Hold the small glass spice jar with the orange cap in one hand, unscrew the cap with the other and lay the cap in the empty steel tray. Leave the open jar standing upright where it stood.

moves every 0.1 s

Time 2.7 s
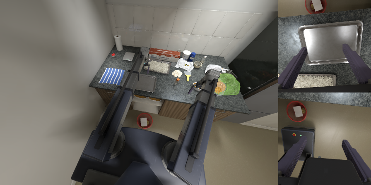C556 R619674362500600500598500481080e606611341 L508674427500600500402500518080e501611403

R499499500 L500499500500500500482
R499499506502499500500 L507499501499500497500
R499499515506498500500 L517499502498501493500
R499498528511496500500 L532497504497501488500
R498496540516494500500 L544495506495502483500
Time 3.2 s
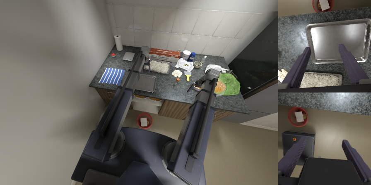C556 R619673367500600506599501484080e606611342 L514673428507600498402508519063e502611405

R497493547518494500500 L552491507494502480500
R498490550520494500500 L554488508494502479500
R498488549520495500500 L554485507494502479500
R498485549520495499500 L553482507494502479500
R498482548520496499500 L551478507494502479500
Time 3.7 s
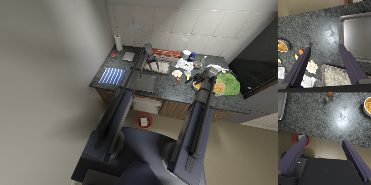C556 R618669392498592538600505495080e606611346 L541667432541590487412543520062e507611415

R499479547520497498500 L549475508495502479500
R500476547521498498500 L548472508495502478500
R501474545521498498500 L547470509494502478500
R502472544521499498500 L545467509494502478500
R504470542521500497500 L543465509494502478500
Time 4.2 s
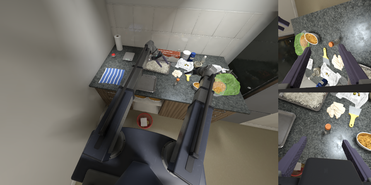C556 R618658414498575566600503499080e606611350 L563655437569570479433572517062e512611425

R505468540520501497500 L540462509494502479500
R506467536519502497500 L537460510494501479500
R507470530517503498500 L535459511495501479500
R506474523514503498500 L532458511495501480500
R504482514509502499500 L525462510496501482500
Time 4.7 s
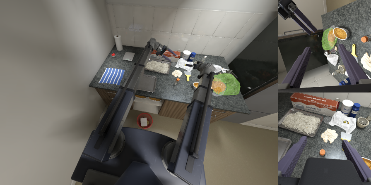C556 R621646428503556582600500497080e606611354 L579639442585545473457590513062e517611435

L519468508496501485500
R500495501 L511478505498500490500
L505488502
hold
hold
hold
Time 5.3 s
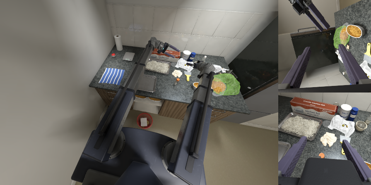C556 R621644429503553585600500496080e606611354 L584630444591531471471595510062e520611438

hold
hold
L498498499
L498498498
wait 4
R499500499 L500500499
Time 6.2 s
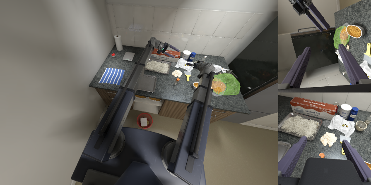C556 R621644429503553585600500496080e606611354 L584630444591531471471595510062e519611438

R499503499e500505500 L499503499e501505501
R499508499e500509500 L499507499e500509501
R499512500e500514500 L499512499e500514502
R499516500e500518500 L499516500e500518502
R499519500e500521500 L500519499e501521502
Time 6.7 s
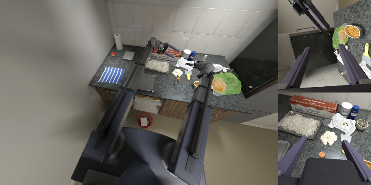C556 R621644430503553585600500496080e606610355 L584630444591531471471595510062e519610438

R500523499e500523500 L499523499e501523501
R500526499e500525501 L499526499e501525501
R500530499e500526502 L499529499e501526501
R499530499e500526502 L499529500e501526501
R499529499e500526501 L500529499499500499500e501526501
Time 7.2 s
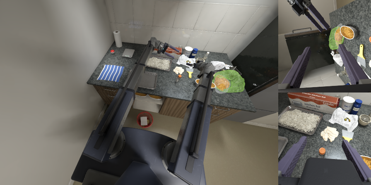C556 R621645430503555584600500496080e607610355 L584631444590532471470595510062e519610438

R499527499e500526500 L499527499e501526501
R499527499e500526500 L499527499e501526501
R499527499e500526500 L499527499e500526501
R499528499e500526501 L499528499e501526501
R500528499e500526501 L499528499e501526501
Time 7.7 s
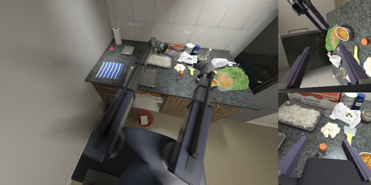C556 R621645429503555584600500496080e607610355 L584631444590532471469595510062e519610438

R500527499e500526501 L500528499e501526501
R500527499e500526500 L500527499e501526501
R499527499e500526501 L500527499e501526501
R499526499e500526500 L499526500e500526501
R499527499e500526500 L499527500e500526501
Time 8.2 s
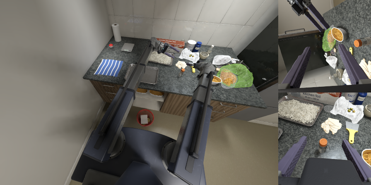C556 R621645429503555584600500496080e607609355 L584631444590532471469595510062e520609438

R499527499e500526501 L499527499e500526501
R500528500e500526501 L499528499e500526500
R500528500e500526501 L499528499e500526500
R499527500e500526500 L499527499e500526501
R499526499e499526499 L499526499e500526501
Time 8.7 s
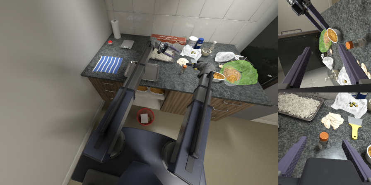C556 R621645430503555584600500496080e607611355 L584631444590532471469595510062e520611438

R499526499e499526499 L499526499e500526501
R500527499e500526500 L499527500e501526501
R500528499e500526501 L500528500e501526501
R500528499e500526500 L500528499e501526501
R499527499e500526500 L500527499e501526500
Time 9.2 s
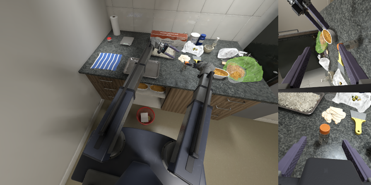C556 R621645430503555584600500496080e607609355 L584631444590532471469595510062e520609438

R499527499e500526500 L499527499e500526500
R499527499e500526500 L499527499e500526501
R499527499e500526501 L499527499e500526501
R499527499e500526501 L499527499e501526501
R500527500e500526501 L499527500e501526501
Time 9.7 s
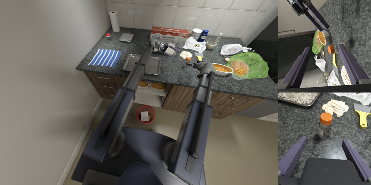C556 R621645429503555584600500496080e607610355 L584631444590532471469595510062e520610438

R500527500e500526501 L499527500e500526501
R500527500e500526501 L500527500e501526501
R499526499e500526500 L500526499e501526500
R499524499e499526499 L500524499e500526500
R499521499e499526498 L499521499e499526501
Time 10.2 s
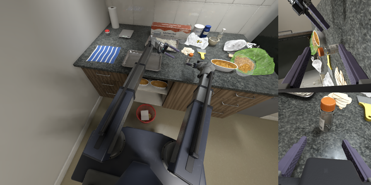C556 R621645430503554584600500496080e607610355 L584631444590531471470595509062e520610438

R500516499e500521498 L499516499e499521501
R500511499e500514499 L499512499e500514501
R500506499e500508500 L500507499e500508501
R499503499
hold
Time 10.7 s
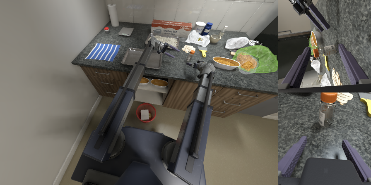C556 R621644429503553585600500496080e607611354 L584630444591531471471595509062e519611438

hold
hold
R500500511 L499499500514505495500
R502502524499500500500 L499499500529510490500
R503505539497500500500 L499499500543515485500
R503507547495500500500 L499499499550517483500
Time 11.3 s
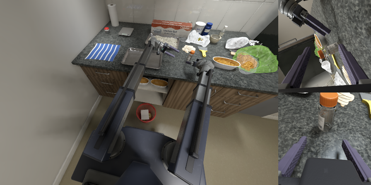C556 R622645437503555584600500496080e608611362 L584630444591530471483590540062e519611439

R502506548495500500500 L499498499555519481500
R502504544497500500460 L500499499556519481500
R501501532499500500460 L500499499555519481500
R501499521500500500460 L500499499555519481500
R500498510 L499499499555519481500
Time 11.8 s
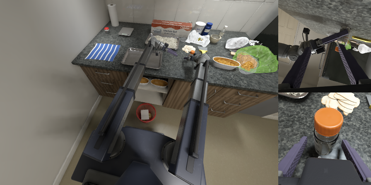C556 R622648455503558581600500496073e610611381 L584630444590531470523525594062e520611439

R500497504500500500460 L499498499556519481500
R500498500500500500460 L499498499556519481500
R499498499500500500460 L499498499556519481500
R499498499500500500460 L500498500556519481500
R499498499500500500490 L500498499555518481500
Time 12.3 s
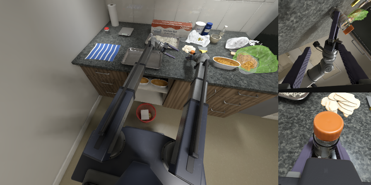C556 R622648456503558581600500496042e610611383 L584630444590531470543437564062e519611439

R500498499500500500490 L500498499549517483500
R500498499500500500490 L499498499542514486500
L499498500526509491500
hold
L499498499503501499500
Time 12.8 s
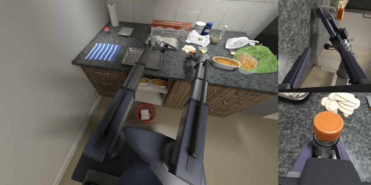C556 R623648456503558581600500496042e610611383 L584630444590531470535407511062e519611439

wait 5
L500498499
R499498499
hold
hold
R499497499
R499494499e499496500 L500495499e500496500
R499488499e499490500 L500488499e500490500
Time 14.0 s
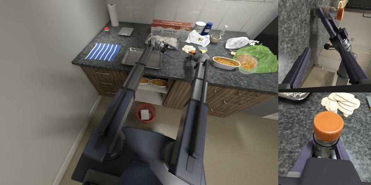C556 R622647456503558581600500496042e610611382 L584630444590531470535407511062e519611438

R499480499e499481500 L500480499e500481500
R499473499e499477499 L499473499e499477501
R499467499e499474497 L499467499e499474501
R500465499e499474497 L499465499e498474501
R500466499e500474497 L499467499e499474501
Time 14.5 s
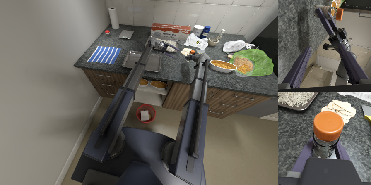C556 R622647456503557582600500496042e609611382 L584630444591529470534407511062e519611438

R500469499e500474499 L499470499e500474501
R499470499e499474499 L499471499e500474500
R499469499e499474499 L499470499e500474501
R499469499e499474499 L500469499e500474501
R499469499e500474499 L500470499e500474501
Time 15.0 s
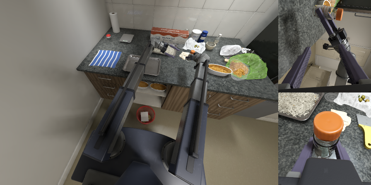C556 R622647456503557582600500496042e609611382 L584629444591529470534406511062e519611438

R500472499e500474500 L500472499e501474501
R500476499e500474502 L499477499e501474500
R500484499e500482502 L499484499e501482500
hold
hold
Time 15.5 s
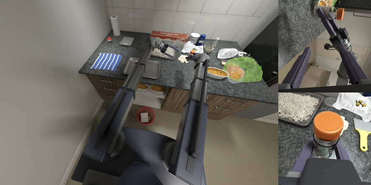C556 R623648456503558581600500496042e610611383 L584630444590531470535407511062e519611438

hold
R498501498499498497500 L502501499500500501500
R496504496496495494500 L504503498501500502500
R494509493494492491500 L507506497502500503500
R493512491492490489500 L508507496502501504500
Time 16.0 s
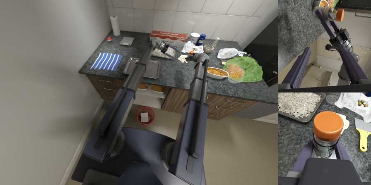C556 R622650455503561579600494501042e609611383 L585632444590533471537408510062e521611438

R493513489491488488500 L510508495502501504500
R494514489490487488500 L510509495502501505500
R495513488490487489500 L510509495503500505500
R495513488490488489500 L509509496503500505500
R495512487490488489500 L509509496503500505500
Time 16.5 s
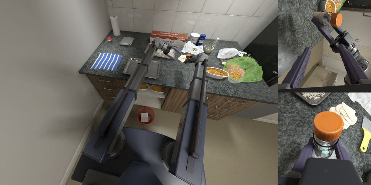C556 R619656450501572569595477523042e608611384 L590637442587541471544410506062e527611436

R495512487490487489500 L509509496503501505500
R496512486490487489500 L509509496503501505500
R496511486490487489500 L509509496503501504500
R497511485490487489500 L509508496503500504500
R497510485490486490500 L509508495503500504500
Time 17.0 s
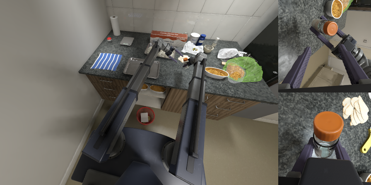C556 R618662445501581558584467544042e606611385 L594641441583548472550414502062e533611435

R498510484489486491500 L509508495503500505500
R498509484489486491500 L508509496503501505500
R499508485490487491500 L508508496503501504500
R499507485491488492500 L507507497503501504500
R499505488492491494500 L505505497502500503500
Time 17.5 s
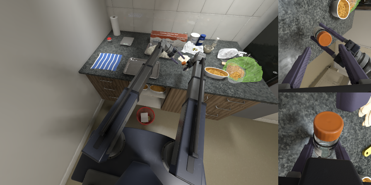C556 R617667437503590543564465568042e605611387 L599646439579556474557418497062e539611432

R499503491494493496500 L504504498502500502500
R500501495 L502501498
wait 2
R499498499
hold
L501501498501501501500
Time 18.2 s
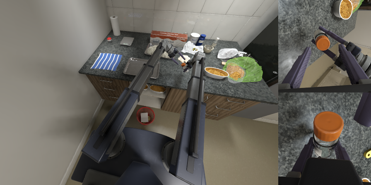C556 R617669435504592539559466574042e605611387 L600647439578558475559419496062e541611432

L506506496502501503500
L511510495504502506500
L515514494505502507500
L514513494505502507500
L512511494505502506500
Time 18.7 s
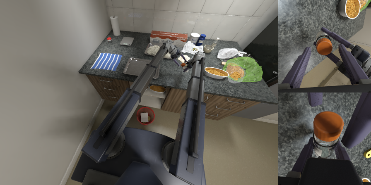C556 R617669435504592539559466574042e605611387 L605652437572566476565425490062e549611429

L506507497503501504500
L503503498
hold
hold
L499498499500500500460
L499498499500500499460
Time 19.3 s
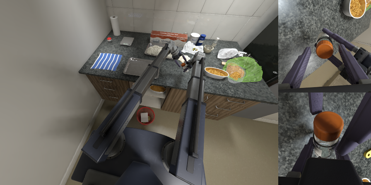C556 R617669435504592539559466574042e605611387 L607654436569569477568428487062e552611428

L499498499500500499460
hold
L499499500500500500460
L499499500500500500460
L499499499500500500460
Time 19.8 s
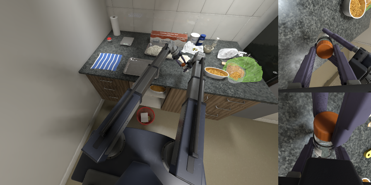C556 R617669435504592539559466574042e605611388 L607654436569569477568428487039e552611428

L499499499500500500490
L499499499497496501490
L499499499491490503490
L500499499480480506500
R500498499 L500498499469469510500
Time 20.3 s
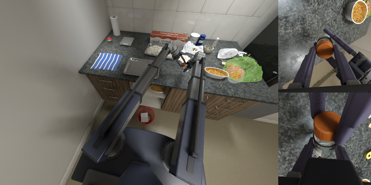C556 R617669435503592538558467574042e605611388 L607654436569569478572431509038e552611428

L499498499462462513500
R500498499501500499500 L499498499459459514500
L499498499459458514500
L499499499459459514500
L499498499459459514500
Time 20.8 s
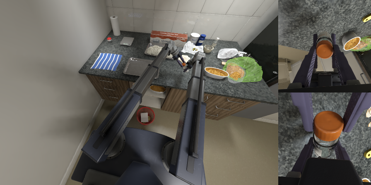C556 R617669435504592538558467574042e605611388 L607654436569569478549478584038e552611428

R499499499500499500500 L499498499459459514500
L499498499458459514500
L500498499459459514500
L500498499458459514500
L499498500459459513500
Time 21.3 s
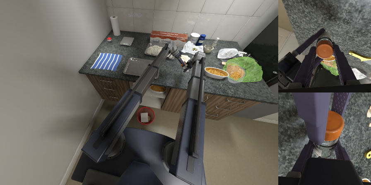C556 R617669435504593537558467575042e605611388 L607655436569569478484544589038e552611428

R499498499501499500500 L499498500459459513500
L499498499459459513500
L500498499458459514500
L500498499459459513500
R499499499 L500498500459459514500
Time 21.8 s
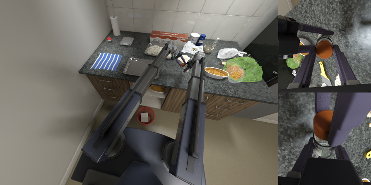C556 R618669435504593537558467575042e605611388 L607655436569569478436572527038e552611428

R499499499501499501500 L500498500459458514500
R499499499500499501500 L500498500458458514500
L500497500459458514500
L500497499459459514500
L499497499459458514500
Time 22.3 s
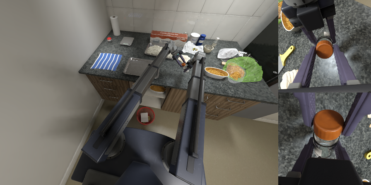C556 R618669435503593537557468576042e606611388 L607654436568569477438538431038e552611428

L499498499460459514500
L499498500460458514500
L500498500459458514500
L500498500459458514500
L500498499460459514500
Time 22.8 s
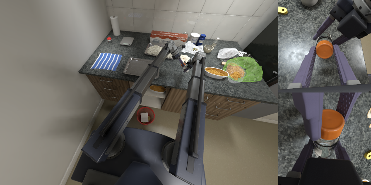C556 R618669435503593537557468576042e606611388 L607654436569569477496472404038e552611429

R499498498500499500500 L500498499459458514500
L499498499461460514500
R500499499499499500500 L499498499464463513500
L498497500472472509500
L496495500483484504500
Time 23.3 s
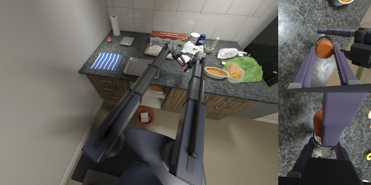C556 R618669435502593536556469577042e606611389 L607654436569568477550432446038e552611428

R499498499 L496495500493494500500
L497496500
hold
hold
L499498499
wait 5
L496496500499500499500
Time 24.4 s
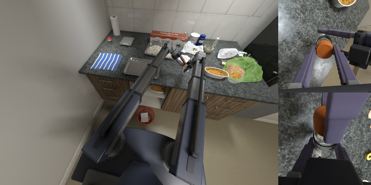C556 R618669435503593536556468577042e606611389 L606653437570567477551430450038e550611429

L494493501498499497500
L490489502497499496500
R499498500500501501500 L487488503497498495500
R499496502502503502500 L477493506497498498500
R499494506505506503500 L468500509499498502500
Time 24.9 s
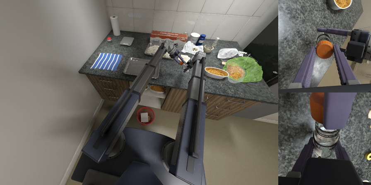C556 R618669435502593537557469576042e606611389 L602650438574563476548426453038e544611431

R499491510508510505500 L457511513502498507500
R499490514510513507500 L449519515504497512500
R500488515511514508500 L445524515505497515500
R500487515511514509500 L444525515505498517500
R500487514511514509500 L443524514506498518500
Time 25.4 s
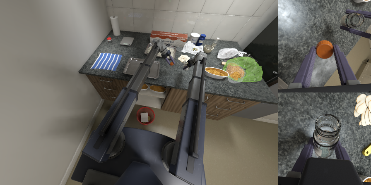C556 R618665441500587550574466558042e607611387 L579659444563576482562437453038e530611432

R501486514511514510500 L442523514506498518500
R501486514511514510500 L441521513505497518500
R502485513511514510500 L441519512505498518500
R502485512510514510500 L440516512505497518500
R503484511510513510500 L439514511505498519500
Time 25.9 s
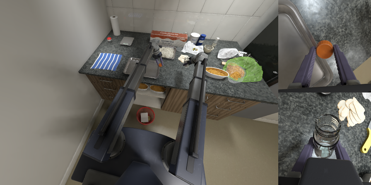C556 R618660448500577563590472534042e608611385 L551668451539592490578462451038e519611433

R503483510510513511500 L438511510505497519500
R504483510510513511500 L438510509505498519500
R505483510510513511500 L441507508504497518500
R505483509510513511500 L443504507504498517500
R505483508510512511500 L452502505503498515500
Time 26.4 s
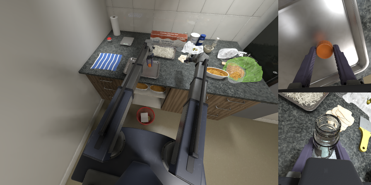C556 R620653453501567574598486511042e609611384 L523673455511599498588489453038e510611432

R505484507509511511500 L462500503502498512500
R504486505508509509500 L479499502501499507500
R503489504506507507500
R501492502504504504500
hold
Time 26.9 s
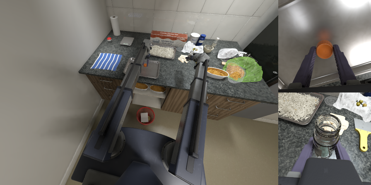C556 R622648456503559581600500496042e609611382 L513674456500600499589500454038e507611432

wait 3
L499499499
R500501499 L499501499
R500507499e500509500 L499508499e499509499
R500516499e500518500 L500517499e500518499
R499522499e500524500 L500523499e500524499
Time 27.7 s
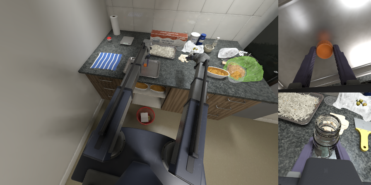C556 R623647456503558581600500496042e610611382 L514674456500600500589500454038e507611432

R499523499e500524500 L500523499e500524499
R499516499e500518500 L499516499e500518499
L499507499
hold
hold
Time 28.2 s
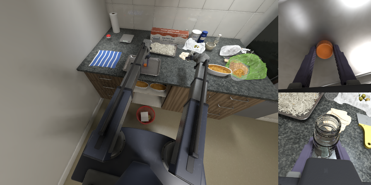C556 R622648456503558581600500496042e610611382 L513674456500600499589500454038e507611432

hold
L500499499500500500516
hold
hold
hold
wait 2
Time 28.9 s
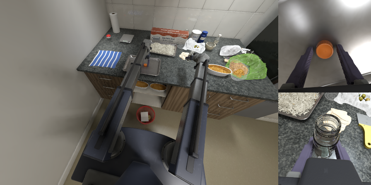C556 R622648456503558581600500496042e609611382 L514674456500600499589500454054e507611432

L499499500501500500526
L499499498504500498500
L497498495509500495500
L496496492513500493500
L495494491517500491500
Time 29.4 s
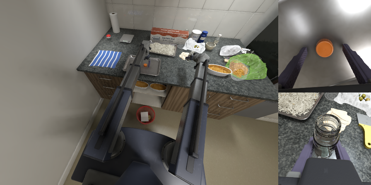C556 R622648456503558581600500496042e609611382 L513673454505600509589500454080e504611424

L495490491519500490500
L495487490520500489500
L495484490520500490500
L495481491519500490500
L495478491519500490500
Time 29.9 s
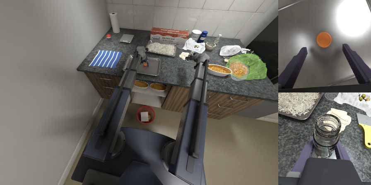C556 R622647456503558581600500496042e610611382 L511668450519590538589500454080e493611402

L495475491519500489500
L495472490520500489500
L495469491520500489500
L495467491520500490500
L495465491519500490500
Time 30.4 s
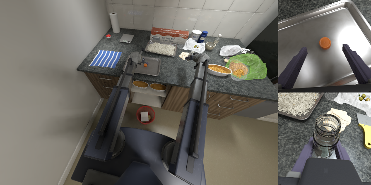C556 R622647456503558581600500496042e610611382 L509655446533570563589500454080e484611382

L496463491519500490500
L495463491518500490500
L495466492516500491500
L496471494513500493500
L498481496509500496500
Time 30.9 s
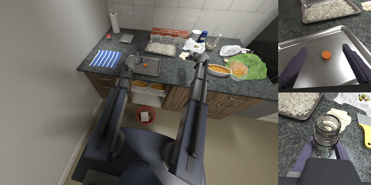C556 R622647456503558581600500496042e610611382 L507641443540548578589500454080e478611368

hold
hold
L500498500
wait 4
L500499499
L501499499
hold
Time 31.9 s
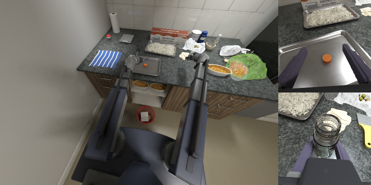C556 R622647456503558581600500496042e610611382 L507638442541543581589500454080e477611367

hold
hold
R500500499 L500500500
R500505499e500506500 L500505500e500506500
R500513499e500514500 L499513500e500514500
R499521500e500521501 L499521499e500521500
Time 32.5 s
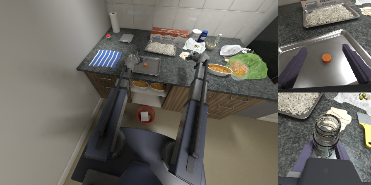C556 R623647456503558581600500496042e610612382 L507638443541543581589500454080e478612367

R499528500e500525502 L499529499e500525501
R499531500e500526503 L500531499e501526502
R500530499e500526503 L500531500e501526502
R500529499e500526501 L500529500501500499500e501526501
R500527499e500526500 L500527499e500526500
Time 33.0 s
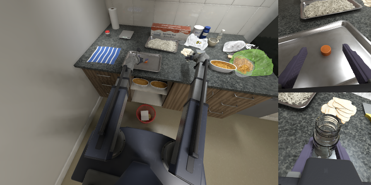C556 R622648456503560580600500496042e610611383 L507639443541544580589500454080e478611368

R500525499e500526499 L500524499e500526499
R500519500e500524498 L499519499e499524498
hold
hold
R499499499
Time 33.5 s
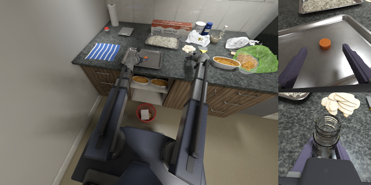C556 R623647456503558581600500496042e610611383 L507638442541542581589500454080e478611367

L500499500
hold
hold
R500499499500500500518
hold
hold
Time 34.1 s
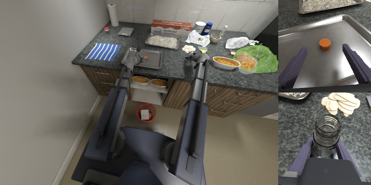C556 R622647456503558581600500496053e610611382 L507638443541543580589500454080e478611367

R500499500
hold
hold
R499499494500500500520
R498499484
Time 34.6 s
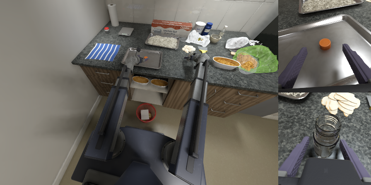C556 R622648455503558581600500496073e610611382 L507638442541543580589500454080e478611367

R498499469
R497499456
R497499447
R497499446
R497499451
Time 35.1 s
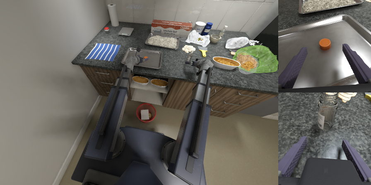C556 R621647434503558581600500496080e608611364 L507638443541543580589500454080e478611367

R497499461
R498499472
R499499486
R500499495
hold
hold
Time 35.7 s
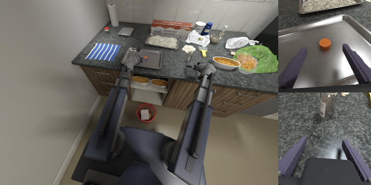C556 R621647425503558581600500496080e606611352 L507638443541543580589500454080e478611367

hold
hold
R500500500
hold
hold
R500499500
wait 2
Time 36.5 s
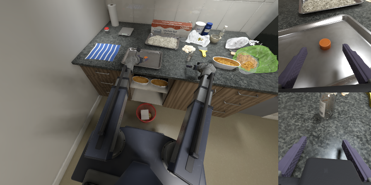C556 R621648425503559581600500496080e607611353 L507638443541543580589500454080e478611367

hold
hold
hold
hold
hold
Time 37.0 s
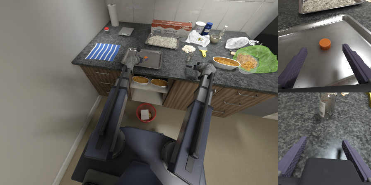C556 R621648425503559581600500496080e607611353 L507638443541543580589500454080e478611367

done
